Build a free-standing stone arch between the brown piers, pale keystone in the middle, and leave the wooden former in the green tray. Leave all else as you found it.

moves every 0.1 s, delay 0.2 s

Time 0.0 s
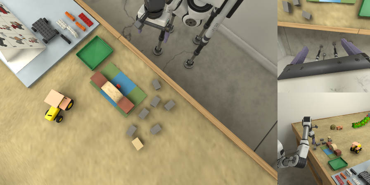C578 R516673349505599486410511543110e498670428

hold
R500498500
R500494500e500494500
R500489500e500488500
R500483500e500482500
R500479500e500479500
R500473500e501475499
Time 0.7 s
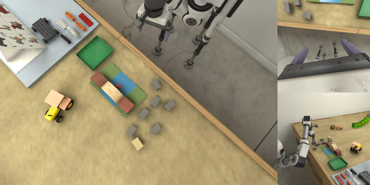C578 R516669349505599486410511543110e498665428

R500472500e501474498
R500475500e500476499
R500477500e500477500
R500477500e500477500
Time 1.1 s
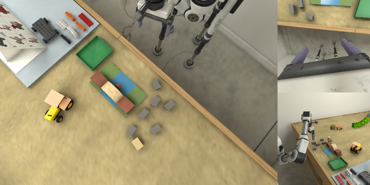C578 R516659349505599486410511543110e499655427

R500477500e500477500
R500477500e500477500
R500479500e500478500
R500478500e500478500
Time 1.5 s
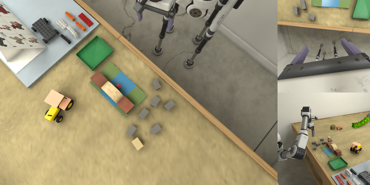C578 R516649349505599486410511543110e499646427

R500478500e500478500
R500477500e500478500
R500479500e500478500
R500478500e500478500
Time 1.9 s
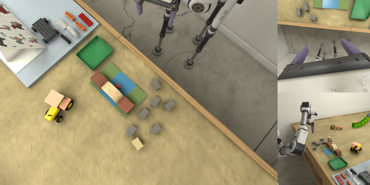C578 R516640349505599486410511543110e499637427

R500479500e500479500
R500480500e500479500
R500480500e500479500
R500479500e500479500
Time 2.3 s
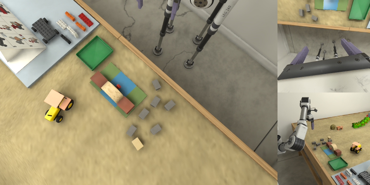C578 R516631349505599486410511543110e499628427

R500482500e499481501
R500487500e498484502
R500493500
hold
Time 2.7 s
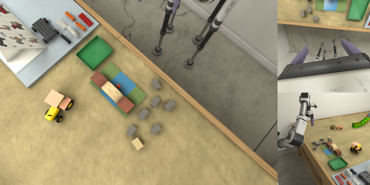C578 R516624349505599486410511543110e498620428

hold
hold
hold
R500500499500500500460
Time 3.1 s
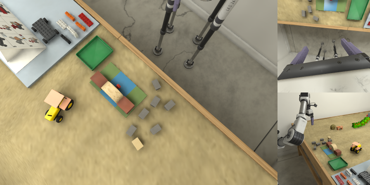C578 R516623349505599486410511543110e498620428

R500505496499498500460e500500501
R500511493499495501460e501500503
R500520487497490502500e499504503
R500529480496486503500e492514496
R500540472494481503471e489520495
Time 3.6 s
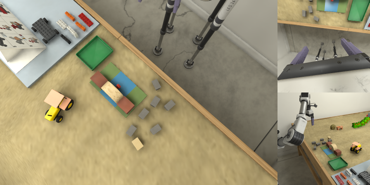C578 R517626347505599485408510538104e498620428

R501547467493478503500e489522494
R500551465492476503500e486530490
R500552464491476502500
R500553463491475501500
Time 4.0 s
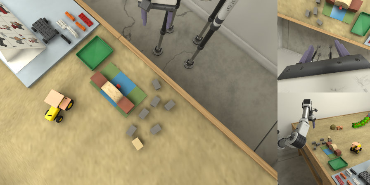C578 R517642335505597478401508512070e493629425

R501552464491475501500
R501552464491476500500
R501552464491476499500
R500552464491476498500
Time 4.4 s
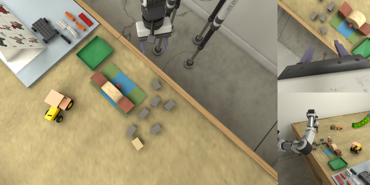C578 R517664321513594470403506476068e487648417

R500552464491476498500
R500552464491477497500
R501552465492477497500
R501549467493478496500
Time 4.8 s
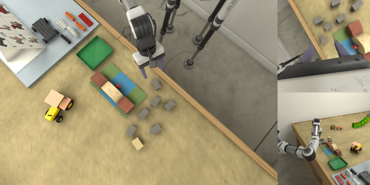C578 R517685306527590465417503445068e486668408

R501545469494480496500
R501538474495484497500
R502531480496488498500
R503521487497493498500
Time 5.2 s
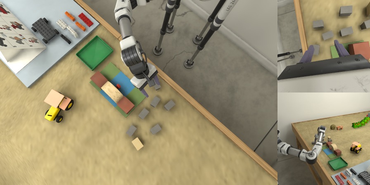C578 R518704293542585468437501422068e488681397

R503514492499497499500
R501507496500499500500
R500502499
hold
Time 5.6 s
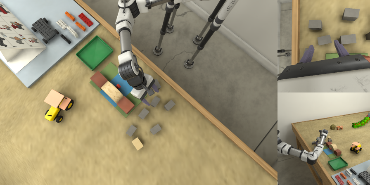C578 R519712288547583469445500417068e490685394

hold
R501502499
R503506497499500500500
R506510495
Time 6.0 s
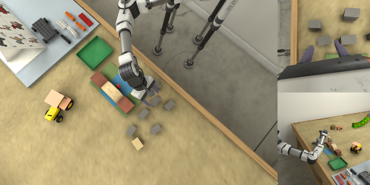C578 R519713288546583469445500417068e490685394

R508512494
R508512494
R506510495
R504506497
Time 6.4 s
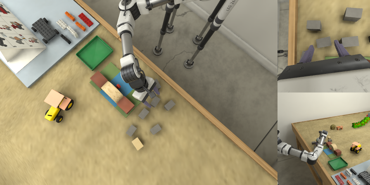C578 R521717286547583469445500417068e490687392

R502504498499500500471
R501502499
hold
hold
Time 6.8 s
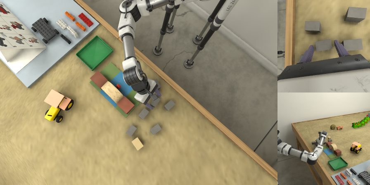C578 R523719284546583468445499417068e491689392

hold
hold
R500499500
R500495500
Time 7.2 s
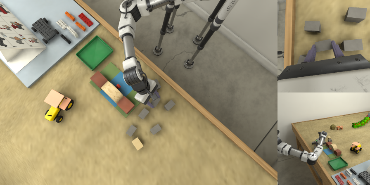C578 R523719284546583468445499417049e491689392

R500488500
R499477500501500500500
R496468500502501502500
R484465500507502510500
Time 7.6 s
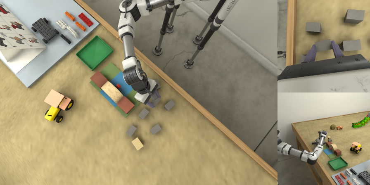C578 R523715284547583468445499417049e490686391

R470467499512504518500
R459475498518505524500
R454486498521506528500
R451492498522506529500
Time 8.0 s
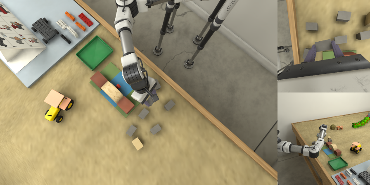C578 R512702284526594480441500419049e488667384

R451493498523506529500
R454495499522506527500e521459458
R459499499520505524500e524462461
R465506500516504519500e522474467
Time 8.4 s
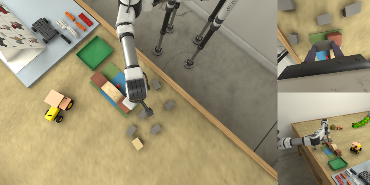C578 R493699283488599511434500424049e494648367

R473512500512503514500e517491474
R484515501507501508500
R493513501503500504500
R498508502
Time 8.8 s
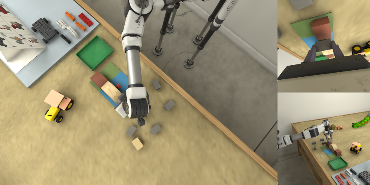C578 R482703283469591529431500428049e501642357

hold
R500501500
hold
hold
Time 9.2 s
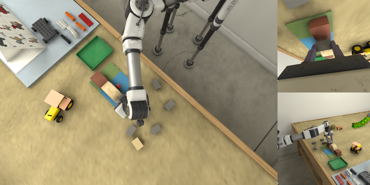C578 R482705283468590529431499427049e501643357

R499503501
R498506501501500500500
R498508502
R499507501
R498506501
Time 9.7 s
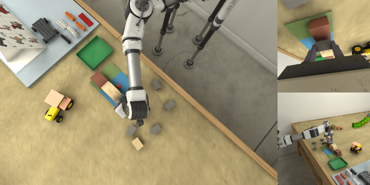C578 R481706284468590530431500427049e501644356

R498505501
R499504501
hold
hold
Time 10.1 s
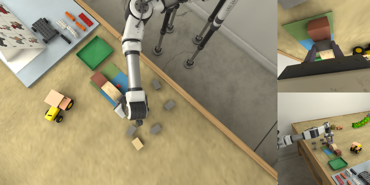C578 R481709284468590530431500427049e500645356

hold
R499501501500500500519
hold
hold
hold
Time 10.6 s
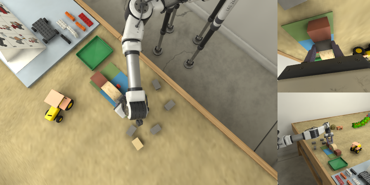C578 R481709284468590529431499427057e500645357

hold
hold
R502497498
R504492496
R505482495
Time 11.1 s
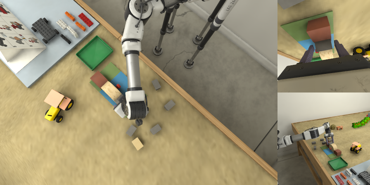C578 R481709284468590530431500427068e500645357

R505472495
R505466490497500496500
R506467482490498489500
R506480474483497481500
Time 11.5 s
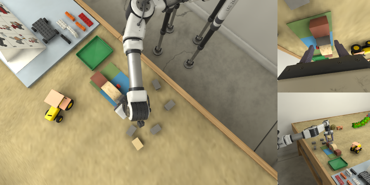C578 R483699281470591528431500427068e502640355

R504501470478496475500
R504518467476496472500
R504525466476496471500
R504525467476496471500
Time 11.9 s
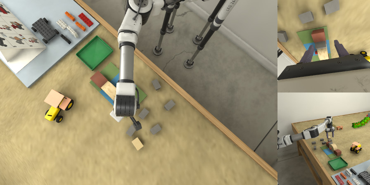C578 R485697270499600501435500424068e499645359

R504524469478496472500
R504522472481496476500
R505520476484497480500
R505517482488498486500
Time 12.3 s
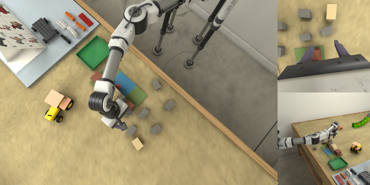C578 R486706257537589473440501420068e499661356

R505514488493499491500
R504508493
R502504497499500499500
hold
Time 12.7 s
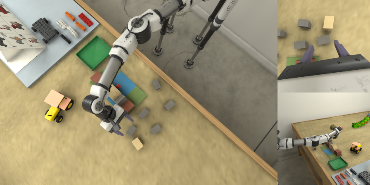C578 R488711252550579465442501419068e502668352

hold
R502503499
R504506497
R507511495
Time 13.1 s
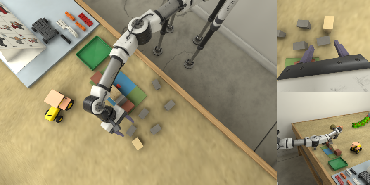C578 R489712252550579464442500419068e502668352

R508514494
R508514495
R507511496
R505507497
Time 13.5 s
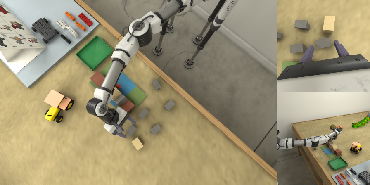C578 R492717249550579464442500419068e503671351

R503505498500500500471
hold
hold
hold
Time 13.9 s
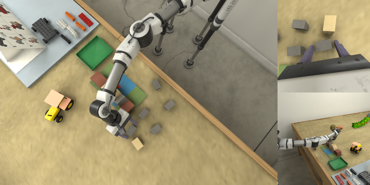C578 R493719249550579464442500419068e504672351

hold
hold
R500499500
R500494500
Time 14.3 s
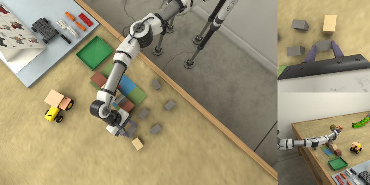C578 R493719249550579464442500419049e504672351

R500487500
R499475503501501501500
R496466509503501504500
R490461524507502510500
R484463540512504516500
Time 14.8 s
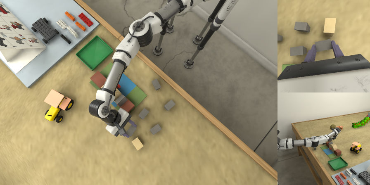C578 R493712249549580465441500419050e502667353

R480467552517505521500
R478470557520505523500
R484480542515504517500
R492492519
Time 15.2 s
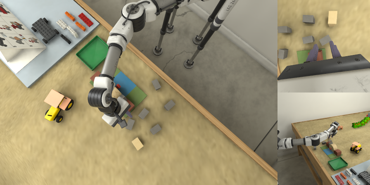C578 R486698266526594478437500423039e494653367

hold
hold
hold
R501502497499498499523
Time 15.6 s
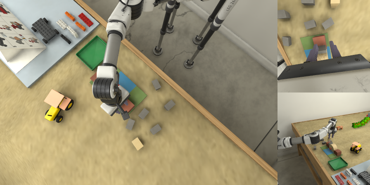C578 R483694273515598487435500424039e493649369

R502506492498495497500
R503511485496491494500
R505516480494487492500
R506522475493484489500
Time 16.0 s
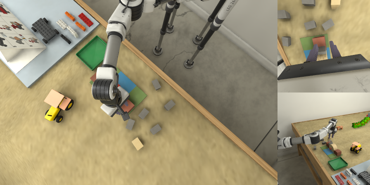C578 R484696271519597486438500421046e494652366

R507525473493483488500
R507525476494486490500
R506522483496491493500
R504516491498495496500
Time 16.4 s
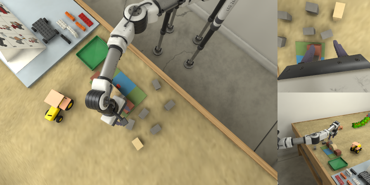C578 R486705261537591483457501410062e502660352

R502511496
hold
R500502499
hold
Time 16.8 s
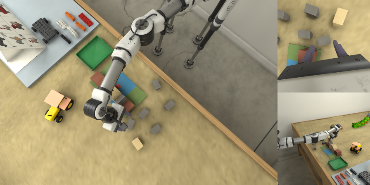C578 R488711258543589483463500407062e505662347

hold
R501503500
R503507499
R506513498500499500500
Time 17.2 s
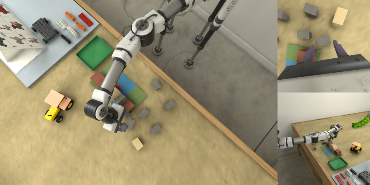C578 R488711258542589483463500407062e505662347

R508516497
R508516497
R506513497
R504508498
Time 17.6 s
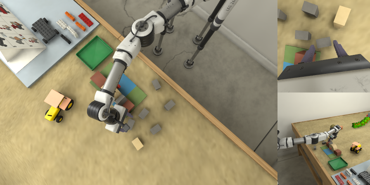C578 R490716257542589484464500407062e505666348

R502505498499500500477
hold
R500501500
hold
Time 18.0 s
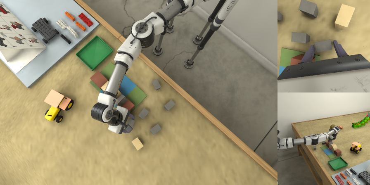C578 R492720256542589483464500407062e505667348

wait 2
R500499500
R500495500
R500488500
R500476500
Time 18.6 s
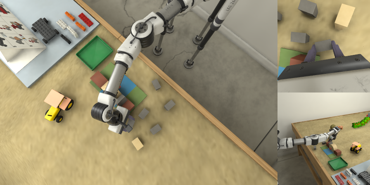C578 R492719256542589483464500407049e505667348

R500466500
R499454502501501501500
R497449507502503504500
R491453520506507512500
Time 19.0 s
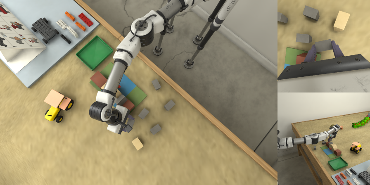C578 R492709256542589483464500407049e505660348

R484465536510512521500
R479479546514516526500
R478488549516517527500
R479497547518516525500
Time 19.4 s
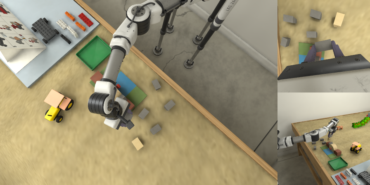C578 R487692266521597488452499412049e497647362

R481504542517514521500
R486515530513511514500
R492522517508506508500
R496521507504503504500
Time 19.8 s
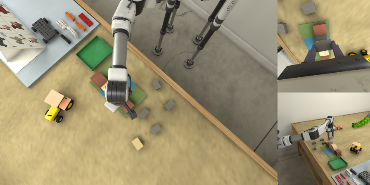C578 R479692284488599510435500424049e495639368

R499515502
R500507500
hold
hold
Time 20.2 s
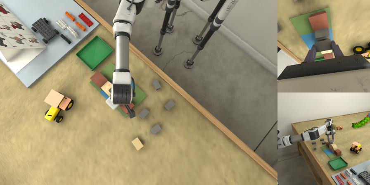C578 R478699287483597515431500427049e495642368

R500503500
R500506500
R499508501499500500500
R499507501
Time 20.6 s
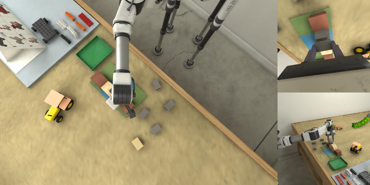C578 R478701287484597515431500427049e495642368

R499506501
R500505500
R500504500
hold
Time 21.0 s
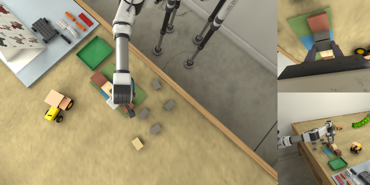C578 R477703287484598514431499427049e494643369

hold
R500500500
hold
hold
R500500500500500499519
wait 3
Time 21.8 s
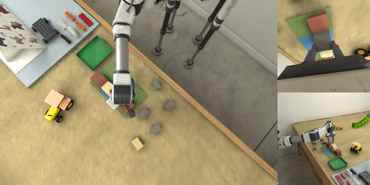C578 R477704287484598514431500427049e494644369

hold
hold
R501497499
R502491498500500501500
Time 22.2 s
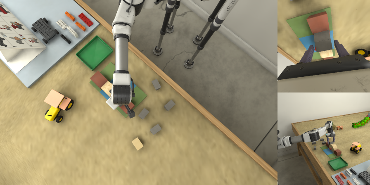C578 R477704287484598514431500427068e494644369

R506483495497499498500
R513477492492499493500
R523484487486498485500
R533499483479497476500
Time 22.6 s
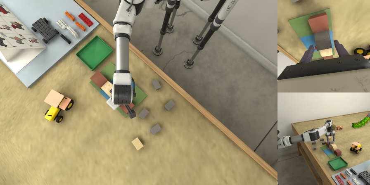C578 R479699286486598512432499427068e494642370

R538514480476497471500
R538521480475497470500
R536524481477497473500
R530526484481498477500
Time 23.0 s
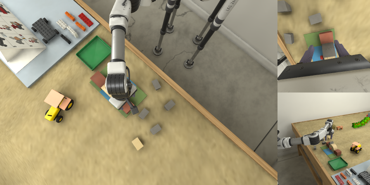C578 R492699279518597484435500424068e489656379

R522524488487499484500
R513519493493499491500
R507511496
hold
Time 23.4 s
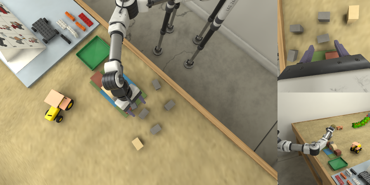C578 R503709273544582463437500423068e489673384

R501502500
hold
hold
R501503498
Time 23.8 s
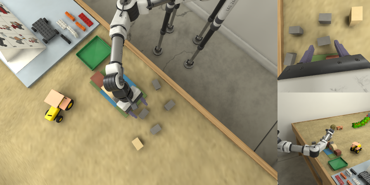C578 R504711273546581463437500422068e489674384

R503507497
R506512495
R507514494
R507514493500501500500
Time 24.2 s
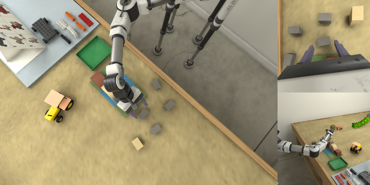C578 R505713272546581463437500422068e489675383

R506511494
R504508497
R503505498500500500471
hold
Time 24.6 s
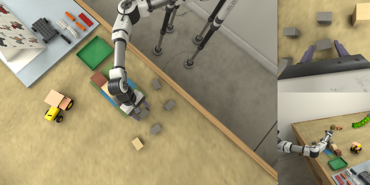C578 R508718269545581463436500423068e490677381

hold
hold
hold
hold
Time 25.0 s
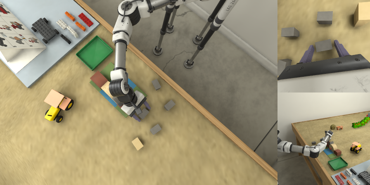C578 R508719269545581463436500423064e490677381

hold
hold
R500499500
R500494500
R500486500
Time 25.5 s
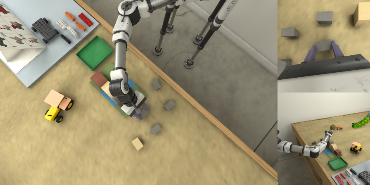C578 R508719269545581463436500423049e490677381

R499474501
R495464503501500501500
R484457510503501503500
R473455517505501506500
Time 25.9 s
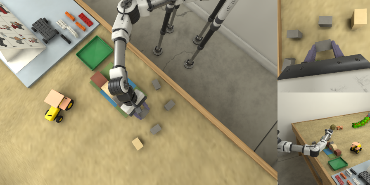C578 R507710270545581463436500423049e489672381

R461459525507502508500
R454465530508502509500
R451468532509503510500
R451470532509503510500
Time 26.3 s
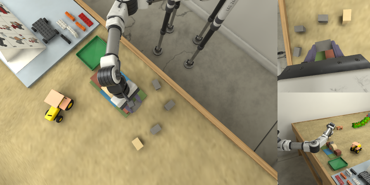C578 R493693279535588469434500425049e488659384

R454482530509503510500
R460498526508502509500
R476516515
R491526506503500502500
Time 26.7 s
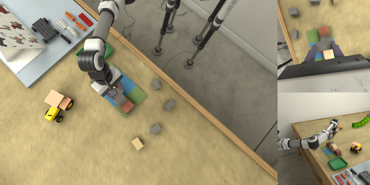C578 R475686291522595479432500427049e488649388

R500526500501500501500
R501518499
R500508499
hold
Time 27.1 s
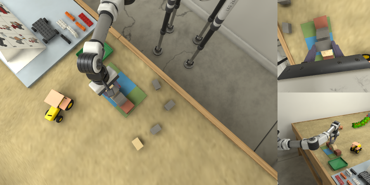C578 R473695292520596481431500427049e487652389

hold
hold
R501503500
R502506499
R502508498500500499500
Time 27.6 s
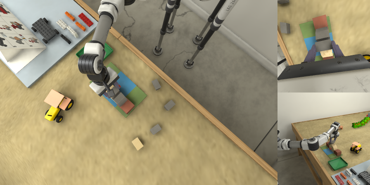C578 R473696292520596481431500427049e487653389

R502507498
R501506498
R501505499499500500500
hold
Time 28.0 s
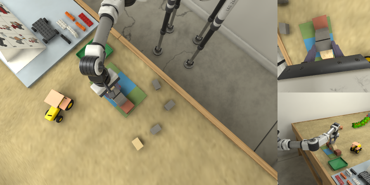C578 R473699291521596481431501427049e487654388

R500502500
hold
hold
hold
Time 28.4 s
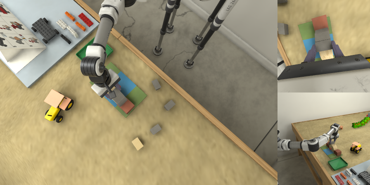C578 R473700291521596480431500427049e487655389

R501500500500500500519
hold
hold
hold
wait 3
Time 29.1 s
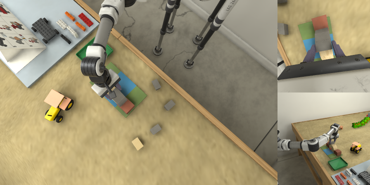C578 R474700291521596480431500427067e487655389

hold
R499497501
R497491502
R496480503
R496467503
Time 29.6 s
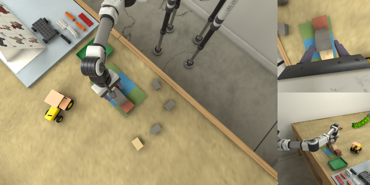C578 R473699291521596480431500427068e487654389

R507463501499500499500
R526467499497501497500
R544485497496502495500
R556505494495502494500
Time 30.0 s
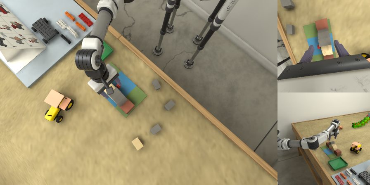C578 R477685292522595478431500428068e487649390

R561520492494503494500
R564525492494503494500
R563525493494503494500
R563525493493502493500
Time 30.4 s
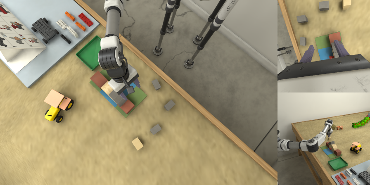C578 R500690289528591470428500431068e486655395

R561525493493502493500
R559525493494502494500
R551524493495502495500
R539525494496502496500
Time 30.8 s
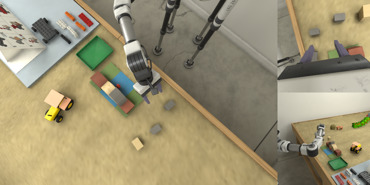C578 R525701286535586462426500433068e486664396

R524523495
R513518496499500499500
R506511498
hold
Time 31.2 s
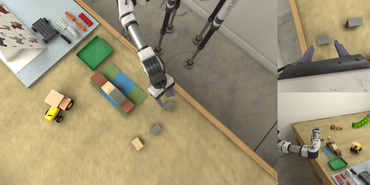C578 R537710284537583458425500434068e486669394

R500501500
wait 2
R501504498
R502508496
R505513494500501500500
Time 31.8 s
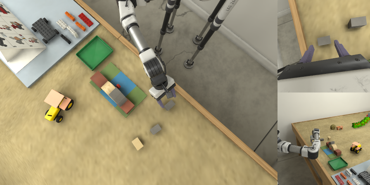C578 R537711284537583458425500434068e487670394

R506515492
R506515492
R504512494
R502508496500501500500
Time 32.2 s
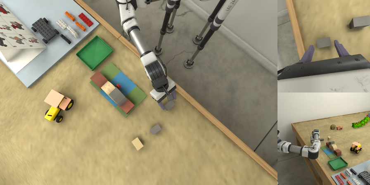C578 R539716281537583458424500435068e487673391

R501505497500501500471
R501503499
hold
hold
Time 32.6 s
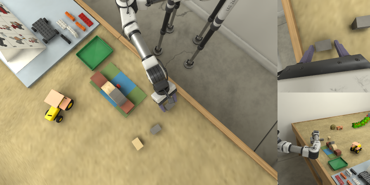C578 R540719280536583458424500435068e488674390

hold
hold
hold
hold
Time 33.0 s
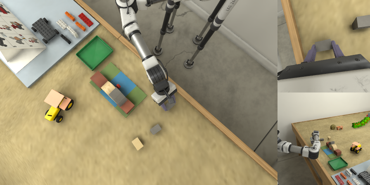C578 R540719280536583458424500435049e488674390

R500499499
R500493499
R499486500500501500500
R494476503502506502500
R486469505504514503500
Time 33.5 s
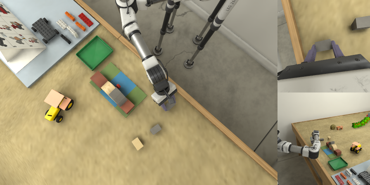C578 R540717279536583457424500436049e487672389

R476469508507524504500
R468474511510532505500
R463479513512536505500e501460502
R462483513513538504500
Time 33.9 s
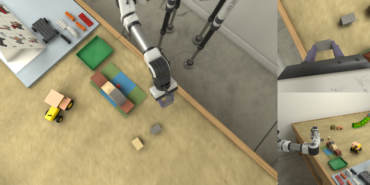C578 R531705283519588457408501461049e486658392

R462486513513538502500
R462486513513538500500
R462487513513538498500
R462488513513538496500
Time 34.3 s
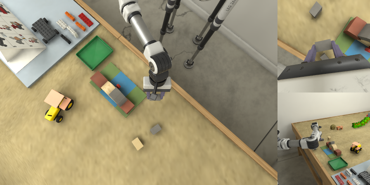C578 R516699288496595470401500514049e488645391

R462488513513538494500
R463488513512538493500
R463487513510538492500
R463487513509538491500
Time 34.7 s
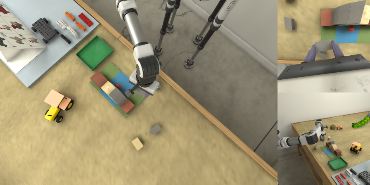C578 R501694293494599491422501563049e490638388

R462488513508537490500
R462488513506537489500
R462488513504538488500
R462488513503538488500
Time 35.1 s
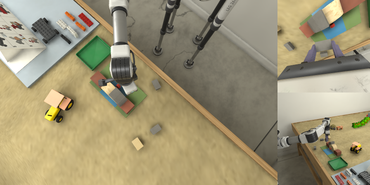C578 R486689298507600502465500594049e490636387

R463490513501537487500
R463493513499537487500
R463499513497538488500
R464506512496537488500
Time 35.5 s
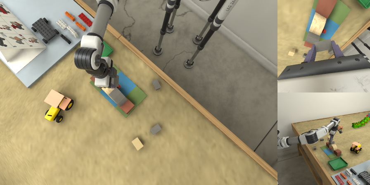C578 R470685304525597495518500598049e489638390

R467520511495534490500
R472533509495529492500
R483539505496519495500
R492536502497510497500
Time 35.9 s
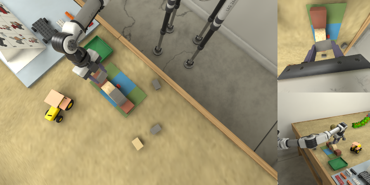C578 R457692308532591475562500579049e487646398

R498528500
R499518500500501500500
R500509500
hold
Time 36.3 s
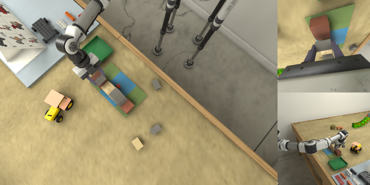C578 R454704308532590470568500573049e486652401

hold
hold
R501502499
R502506498499501500500
R503508497
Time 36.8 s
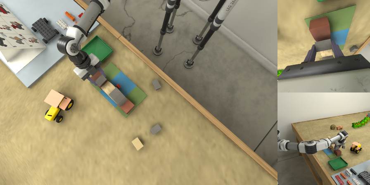C578 R455705308532590470568500573049e486653401

R503507498
R503506498
R502505498
R502503499
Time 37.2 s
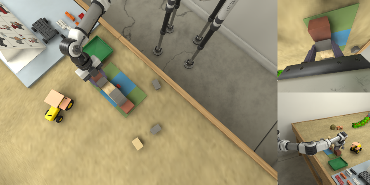C578 R456708307532590469569500572049e486654402

R501502499
hold
hold
R500500500
hold
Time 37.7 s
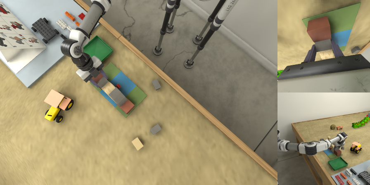C578 R456709307532590469569500572049e486655402

hold
hold
R500500500500500500519
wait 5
R499498501
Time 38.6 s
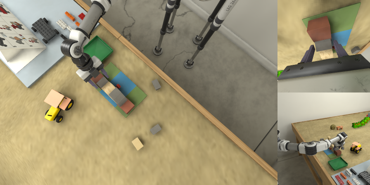C578 R456709307532590469569500572068e486655402

R497491503
R496481505
R495468505
R497455503500499501500
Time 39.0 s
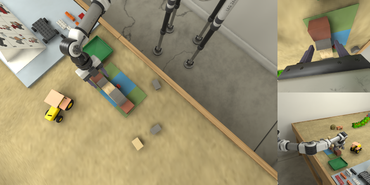C578 R455705308532590469569500572068e486653402

R499444501500497501500
R505446496502490503500
R515465487505477507500
R525487478507466511500
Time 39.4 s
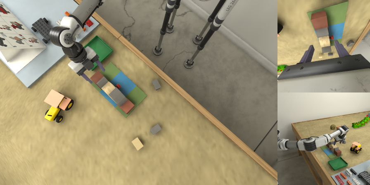C578 R455685309531591472565501576068e487643400

R529503475507462513500
R530510476505462514500
R530512476503461515500
R530513475501461515500
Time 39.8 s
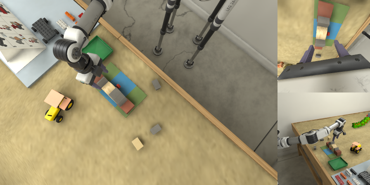C578 R466683300524597494520501598068e490638384

R530512474499461514500
R529512475496462514500
R529512475494462514500
R529512475493462513500
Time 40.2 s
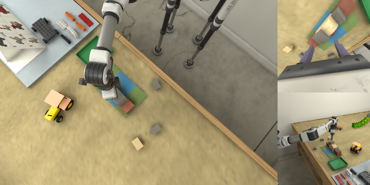C578 R478688289504600501466501594068e493636378

R530512475491461511500
R530513475489461510500
R529513476488462508500
R529512475487462507500
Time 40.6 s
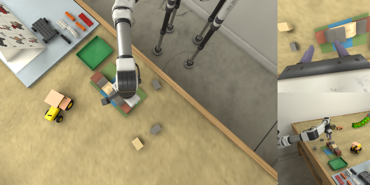C578 R490693279490599486421500562068e492637378

R530512475486462505500
R530512475486461503500
R529513475485461501500
R529513475485462499500
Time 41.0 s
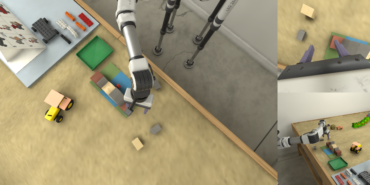C578 R502698269495593464401500512068e490645380

R529513476486463497500
R527514477488466496500
R523518479490472496500
R518520484492479496500
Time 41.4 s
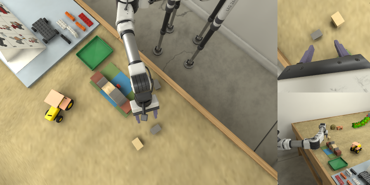C578 R514704259521585451408500461068e489660378

R512518489495488497500
R506513494498495499500
hold
hold
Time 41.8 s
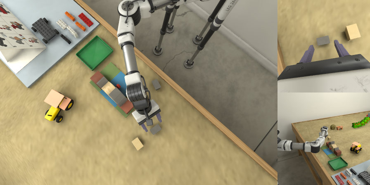C578 R519711254534580450417500444068e491670374

hold
hold
R501503498
R502507496
R505512494
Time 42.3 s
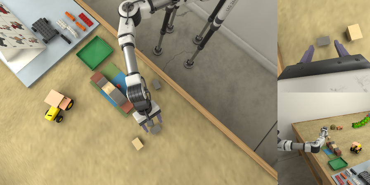C578 R519711254534580450417500444068e491670374

R506514492
R506514492
R504512494
R503508496
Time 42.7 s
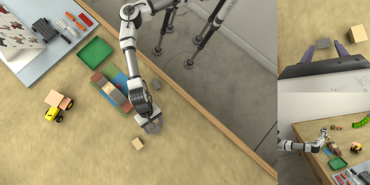C578 R521717251534580450417500444068e493672371

R503504497500499500471
R502502498
hold
hold
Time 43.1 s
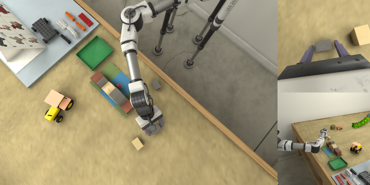C578 R523719250534580451418500443059e494674369

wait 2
R499499500
R499493500
R499486501500501500500
R497474503501505500500
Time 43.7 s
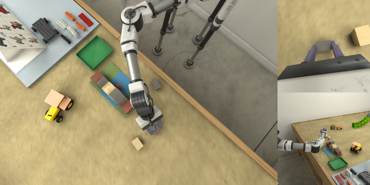C578 R522719250534580451418500443049e493673369

R492467507502511501500
R484467514505521502500
R476474521507531503500e492464518
R471481524509537503500e494463519
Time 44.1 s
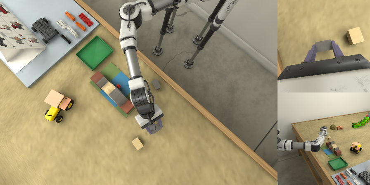C578 R520708252528581449412500452049e491664373

R471485525509538502500e498462513
R471486525509538500500e501464508
R471487526509539499500
R470486525509539498500
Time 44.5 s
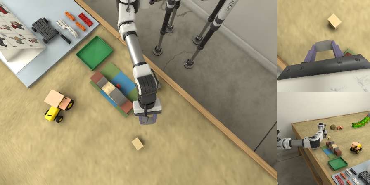C578 R509701261500588452400500501049e490649379

R471487525509539497500
R471487525509538495500
R471487525508539494500
R470487525507539494500
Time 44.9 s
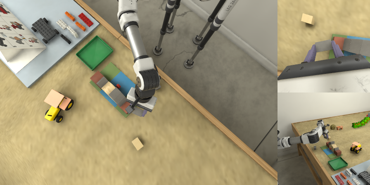C578 R497695272481593469415500552049e492639379

R471487525506538493500
R471486525505538492500
R471487525504538491500
R471487525503538491500
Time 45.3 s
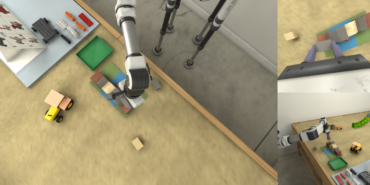C578 R485690282479597489454501589049e493634379

R471487525501538491500
R471487525500539492500
R471487525499539492500
R471489525498538492500
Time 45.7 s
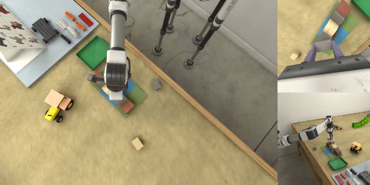C578 R473685292490599500507501600049e493633382

R472495525496536492500
R477512520496530493500
R483530515497523495500
R491539507499513498500
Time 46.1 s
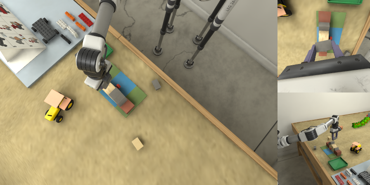C578 R462681302501600499556500583049e491634388

R497536503
R501526500
R500518500
R500509499
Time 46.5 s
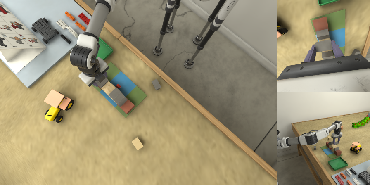C578 R458696305504600497569500573049e489640391

hold
hold
hold
R501503500499500500500
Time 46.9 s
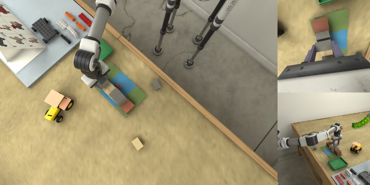C578 R458699305504600497569500573049e488641391

R501506500
R501508501
R501507500
R500507500
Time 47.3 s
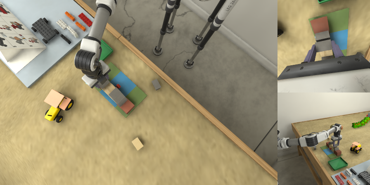C578 R459701305504600496569500573049e488642392

R500505500
R500504500
R501502500499500500500
hold
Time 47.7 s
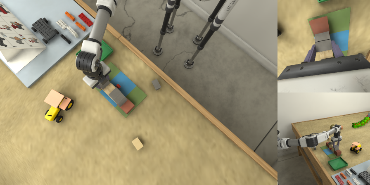C578 R459704305504600496569501573049e488643392

R500501500
R500501500
hold
R500501500500500500519
hold
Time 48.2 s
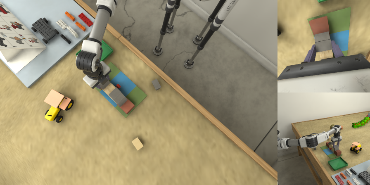C578 R459704305504600495569501573049e488644393

hold
hold
R500499500
R500493501
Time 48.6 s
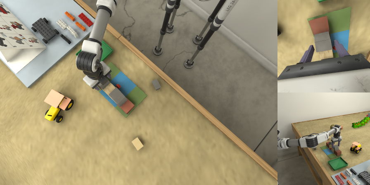C578 R459704305504600495568501573068e488644393

R500484501
R499471501
R500460501
R508452501501496501500
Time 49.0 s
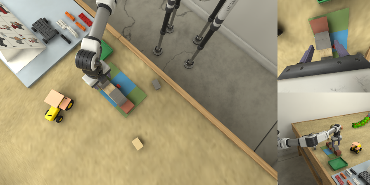C578 R459698305504600495569501573068e488641393

R518453502503490503500e507476500
R536476502505482507500e505481505
R550504503507475511500e503487508
R558522504507471513500
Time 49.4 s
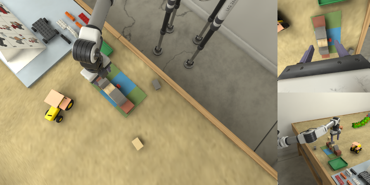C578 R466681306499600499558502581068e491632393

R558525503506471513500
R558525504505472513500e499504499
R558525503504472514500e497510495
R558525503502472514500e499506491
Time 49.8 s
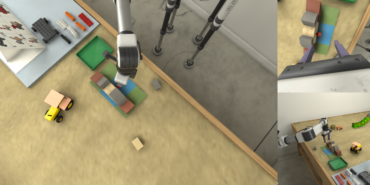C578 R490691307479598503522501598068e491629395

R557525503500471514500e502498488
R555524504499472513500e502500485
R552523503498474512500e499513481
R544521502497478510500e498518481
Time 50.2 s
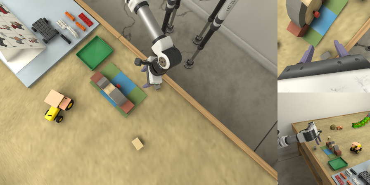C578 R513701309460591492481501598068e491630391

R535519501497483508500e500513481
R521515500498489505500
R510512499499494503500
R503508499499497501500
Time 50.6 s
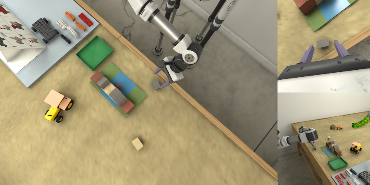C578 R527709309453585478457500590068e491636383

hold
hold
hold
R497503499
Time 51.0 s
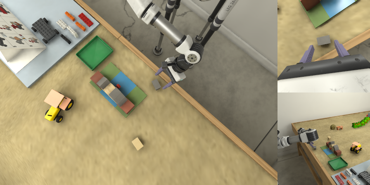C578 R528711309453585476455501589068e491636382

R495507497
R493513496
R492515495
R491515496
R493512497501500500500
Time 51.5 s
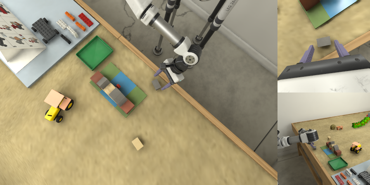C578 R526714308453585476455501589068e491639382

R495508498
R497505498500500500471
hold
hold
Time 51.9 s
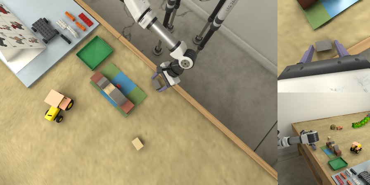C578 R523719307453585476455500589068e490641382

hold
hold
hold
R500499500
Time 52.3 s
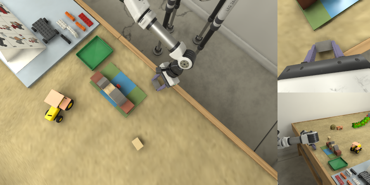C578 R523719307453585476455500589049e490641382

R500493500
R500485500
R498472500500501500500
R493462499501505499500
R477458497502514497500
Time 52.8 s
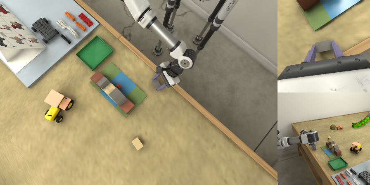C578 R523715307453585476455500589049e491638384

R460460495502524494500
R447466493502531492500
R443472492501534490500
R441476492500536490500
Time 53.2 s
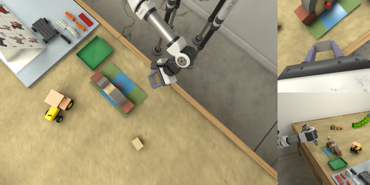C578 R512699305454588489477500597049e491632388

R440477492499536491500
R440476492498536491500
R441478492497535492500
R444488494495533493500
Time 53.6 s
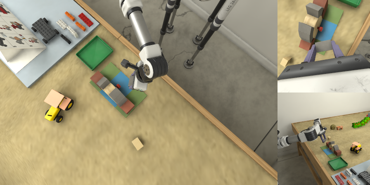C578 R488689302468594509527500596049e492633385

R450502495495529494500
R465518498497519496500
R483529499498509499500
R495528500
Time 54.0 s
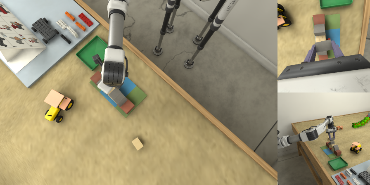C578 R466686300484598515566499575049e492637379

R499520501
R500509501
hold
hold
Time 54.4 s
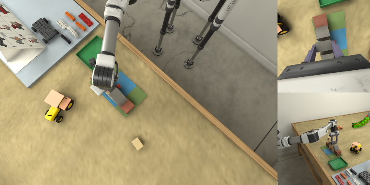C578 R464695300485598514569500573049e491641380

R499503501
R499506501
R499508502
R499508502
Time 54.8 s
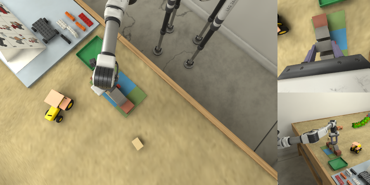C578 R464696300485598514569500573049e491641380

R498507502
R499505501
R499503501
R500502501
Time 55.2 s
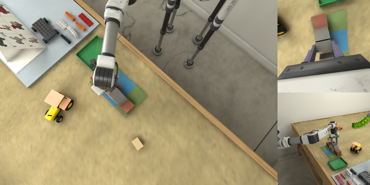C578 R463700301485598514569500573049e490643381

hold
hold
R500500500
hold
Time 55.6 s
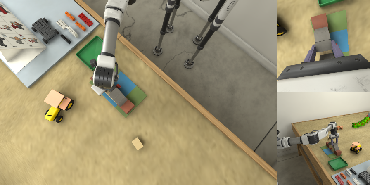C578 R463700301485598514569500573049e490643381

hold
hold
R500500500500500500519
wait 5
R500498499
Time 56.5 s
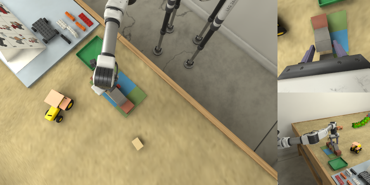C578 R463700301485598514569500573068e490643381

R501492499
R503482497500499500500
R505469494501498500500
R510468486502493502500
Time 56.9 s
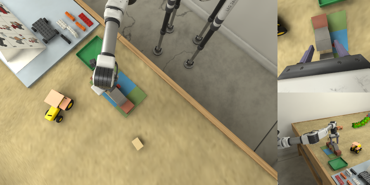C578 R463697300485598514568500573068e490641381

R520480469503482504500
R530498455504472506500
R535511447504467508500
R535518447503466509500
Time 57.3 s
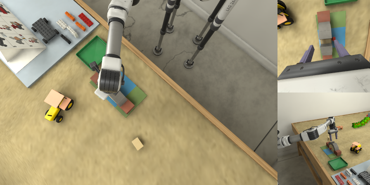C578 R471688289477596513550500586068e495637371

R535520446502465509500
R535521446501465509500
R536521445500464510500
R536522446499465510500
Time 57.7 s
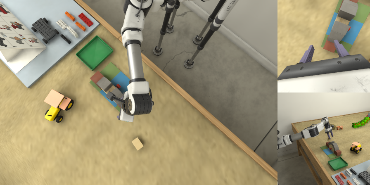C578 R485696267461592502504500600068e502639357

R535521447497466509500
R531519451496469508500
R525518459496474506500
R517516468497480504500
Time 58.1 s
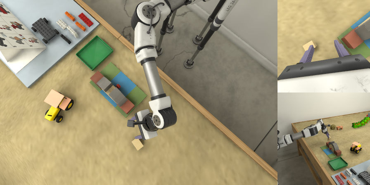C578 R499704246454586479458500591068e508644347

R508513479498488503500
R502510489498494502500
R499505496499498500500
hold
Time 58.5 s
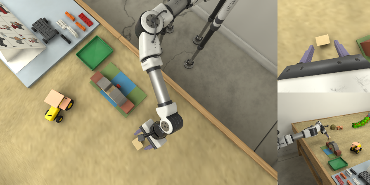C578 R504710237455583468441499581068e511648343

hold
hold
R498503499
R496507497
R494512495
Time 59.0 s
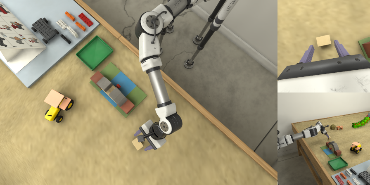C578 R504710236455583467440500580068e510648343

R493514494
R493513495
R494511496499500501500
R495508497
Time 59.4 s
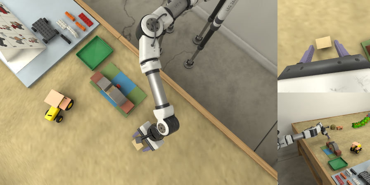C578 R501715234455583467441500580068e511652341

R497505498499500500471
hold
hold
hold
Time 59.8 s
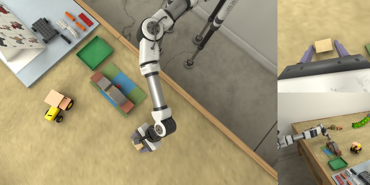C578 R500718233455583466441500580067e511653341

hold
hold
R500499500
R500494500
R499487501
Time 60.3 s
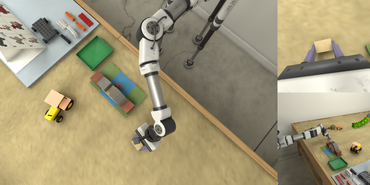C578 R500718233455583466441501580049e511653341

R496478507500504500500
R492472517500510500500
R485469532500520500500
R478469544500528500500
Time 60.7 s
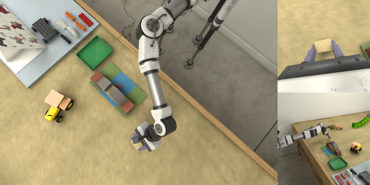C578 R498710236453583469446501584049e510649343

R473470552501534500500
R472472555501536500500
R472473556501536500500
R472473556501536500500
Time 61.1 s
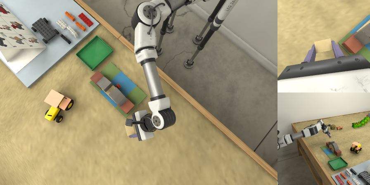C578 R488698256445583491486501599049e506640350

R472474556501536500500
R472475556500536500500
R473480554500534500500
R475487550501532500500
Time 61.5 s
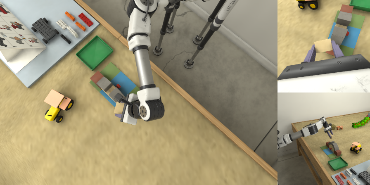C578 R477688278447583518534501594049e503635358

R481500539501526500500
R486511529501519500500
R492515516500510500500
R496513507500505500500
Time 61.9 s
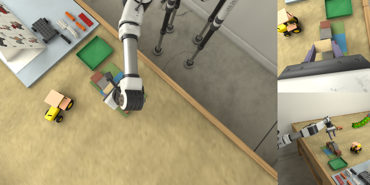C578 R469687294458583536566500575049e499634363

R500507501
hold
R500500500
hold
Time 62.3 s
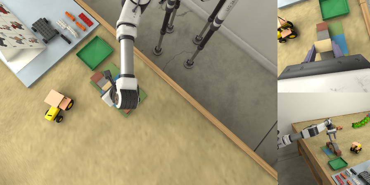C578 R468690296459583538569500572049e498636364

hold
R500503500
R500507500e501498500
R500510500500499500500e501497500
R500510500e501497499
R500509500
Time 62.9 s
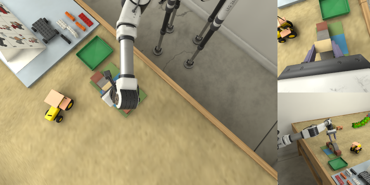C578 R468692296459583538569500572049e499636364

R500508501
R501506500
R500504500
R500503500
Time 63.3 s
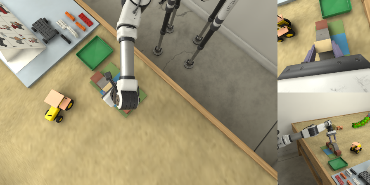C578 R468696296459583538568500573049e498636364

hold
R500501500
hold
hold
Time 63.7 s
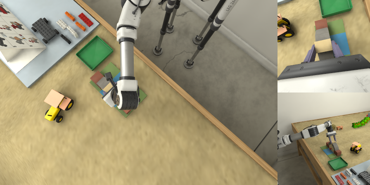C578 R468697296459583538568500573049e498637364

R500501500500500500519
hold
hold
hold
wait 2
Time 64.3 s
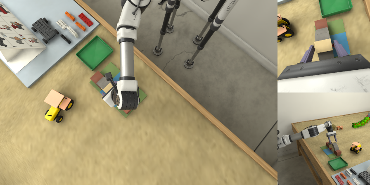C578 R468697296459583538569500573068e498637364

R502496499
R504490496
R506479494500499500500
R507467494
R507462498500490500500
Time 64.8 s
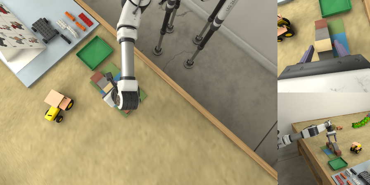C578 R469695296459583538568500573068e499635363

R508467504500476499500
R509478510500464499500
R509489513500460499500e486486553
R509498513500459499500e482502556
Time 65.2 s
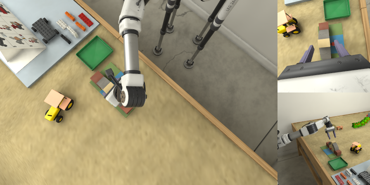C578 R472681295452583528551500586068e499625372

R508503513500458498500e480516557
R508505513500458498500e481524557
R508507514500459498500e486523557
R507512513500459499474
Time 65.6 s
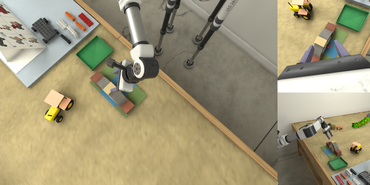C578 R476680301446584497494500600068e491629395

R507517513500458499500
R505529510500464499500
R502544505500475499500
R500552501501486499500
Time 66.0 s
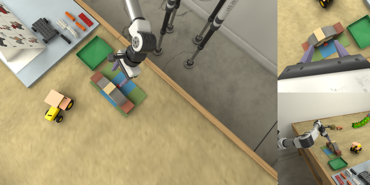C578 R479685306457584468440500580054e489639416

R499548499
R498535498500499500500
R499524498
R499514499
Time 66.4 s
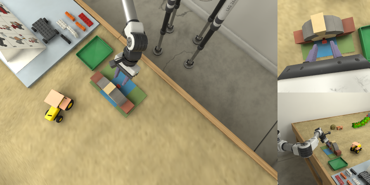C578 R478704307464585462427500568042e487650419

hold
hold
hold
R498504498
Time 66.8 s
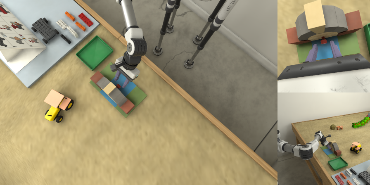C578 R478710306464585461427500568042e487652418

R496508496
R494514494
R492517492
R493517492
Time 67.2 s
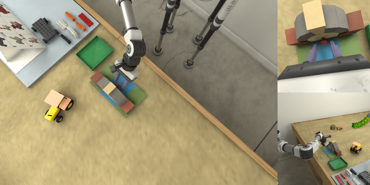C578 R477712305464585461427500568042e487654417

R494514493
R496509496499501501500
R497505497
hold
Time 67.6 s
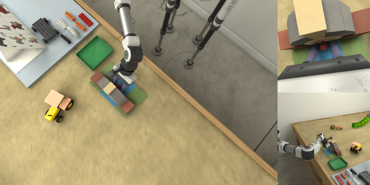C578 R474718302463585461427500569042e486657414

hold
R500501500500500500468
hold
hold
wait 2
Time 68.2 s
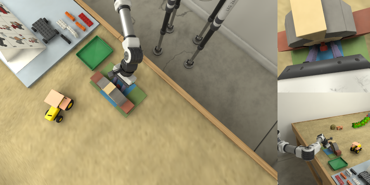C578 R474719302463584461428500569042e486658414

hold
hold
hold
hold
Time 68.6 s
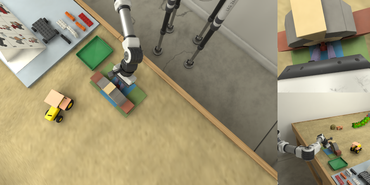C578 R474719302463584461428500569021e486658414

R501500501
R502500502
R504500504
R505500506
R507500508
R509500510
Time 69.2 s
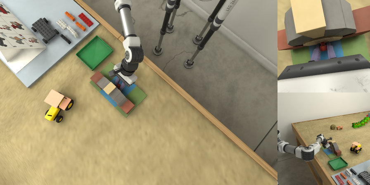C578 R475719303463584461428500569021e486658415

R511500512
R513500513
R514500514
R513500514
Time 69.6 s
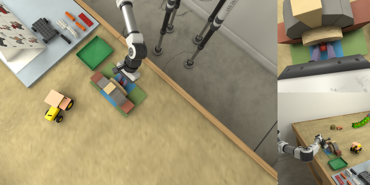C578 R480719308463584461428500569021e487658419

R513500514
R513500514
R511500511
R507500508
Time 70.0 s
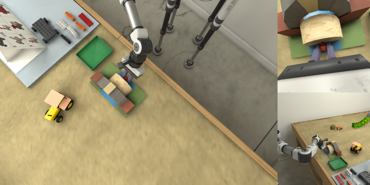C578 R485719314463584461428500569021e488658424

hold
hold
hold
R501495501
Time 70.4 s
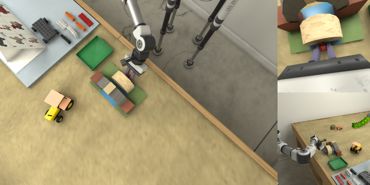C578 R487719316463584461428500569021e488658426

R501488503
R496481509
R487478517
R475482527
R465488534e516490540
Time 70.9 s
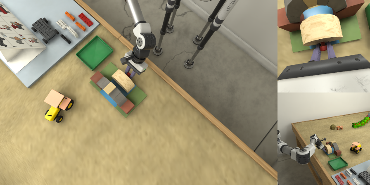C578 R486714318463585461428500569021e490654430

R460494537
R459496537
R459497536
R459497536
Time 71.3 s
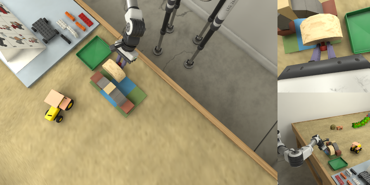C578 R472710332463585461427500569021e496651446

R460498536
R462499535
R466500530
R473502524
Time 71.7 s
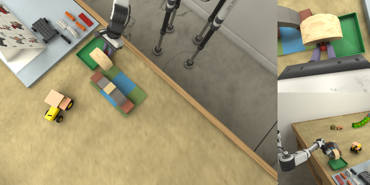C578 R455709346463585461427500569021e503652457

R481504516
R489505510
R495503504
hold
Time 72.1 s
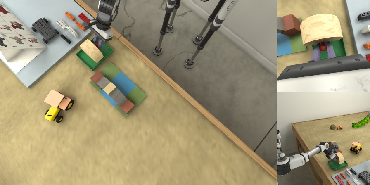C578 R445710355463584461428500569021e505654460

R500499500
hold
R500500500
R500504500
R500508500
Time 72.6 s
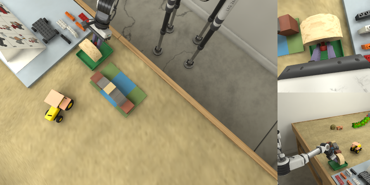C578 R445711356463584461428500569021e505654460

R501512500
R501513500499499500500
R501512500
R499510501
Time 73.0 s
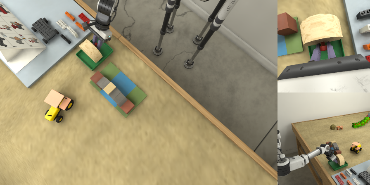C578 R445714356463584461428500569021e505657460

R500508501500500501500
R500507500
R500504500
R500502500
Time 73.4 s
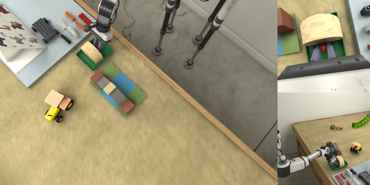C578 R445719356463584461427500568021e505659460

R500501500
hold
hold
R500501500500500500521
hold
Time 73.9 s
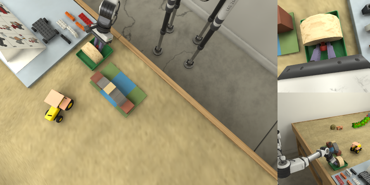C578 R445719356463584460427500568021e505659460

hold
hold
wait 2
R501497501
R503492503
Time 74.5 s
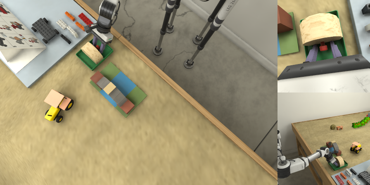C578 R445720356463584460427500568042e505659460

R506482506
R508471509
R507461508
R504455505
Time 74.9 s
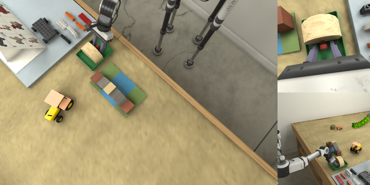C578 R446715357463584460427500568042e507656463

R502457501
R500464500
R499473500
R500482500
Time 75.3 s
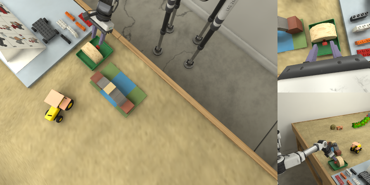C578 R448698359463584460427500568042e509647464

R500490500
hold
hold
hold
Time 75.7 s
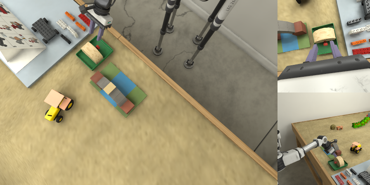C578 R448691359463584460427500568042e510645464

R500500500
hold
hold
hold
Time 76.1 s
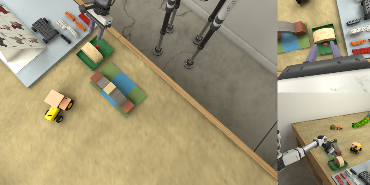C578 R448691359463584460427500568042e510645464

hold
hold
hold
hold
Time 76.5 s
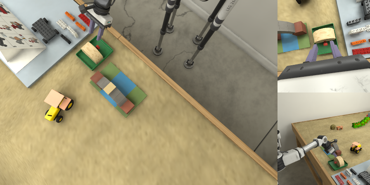C578 R448691359463584460427500568042e510645464

done
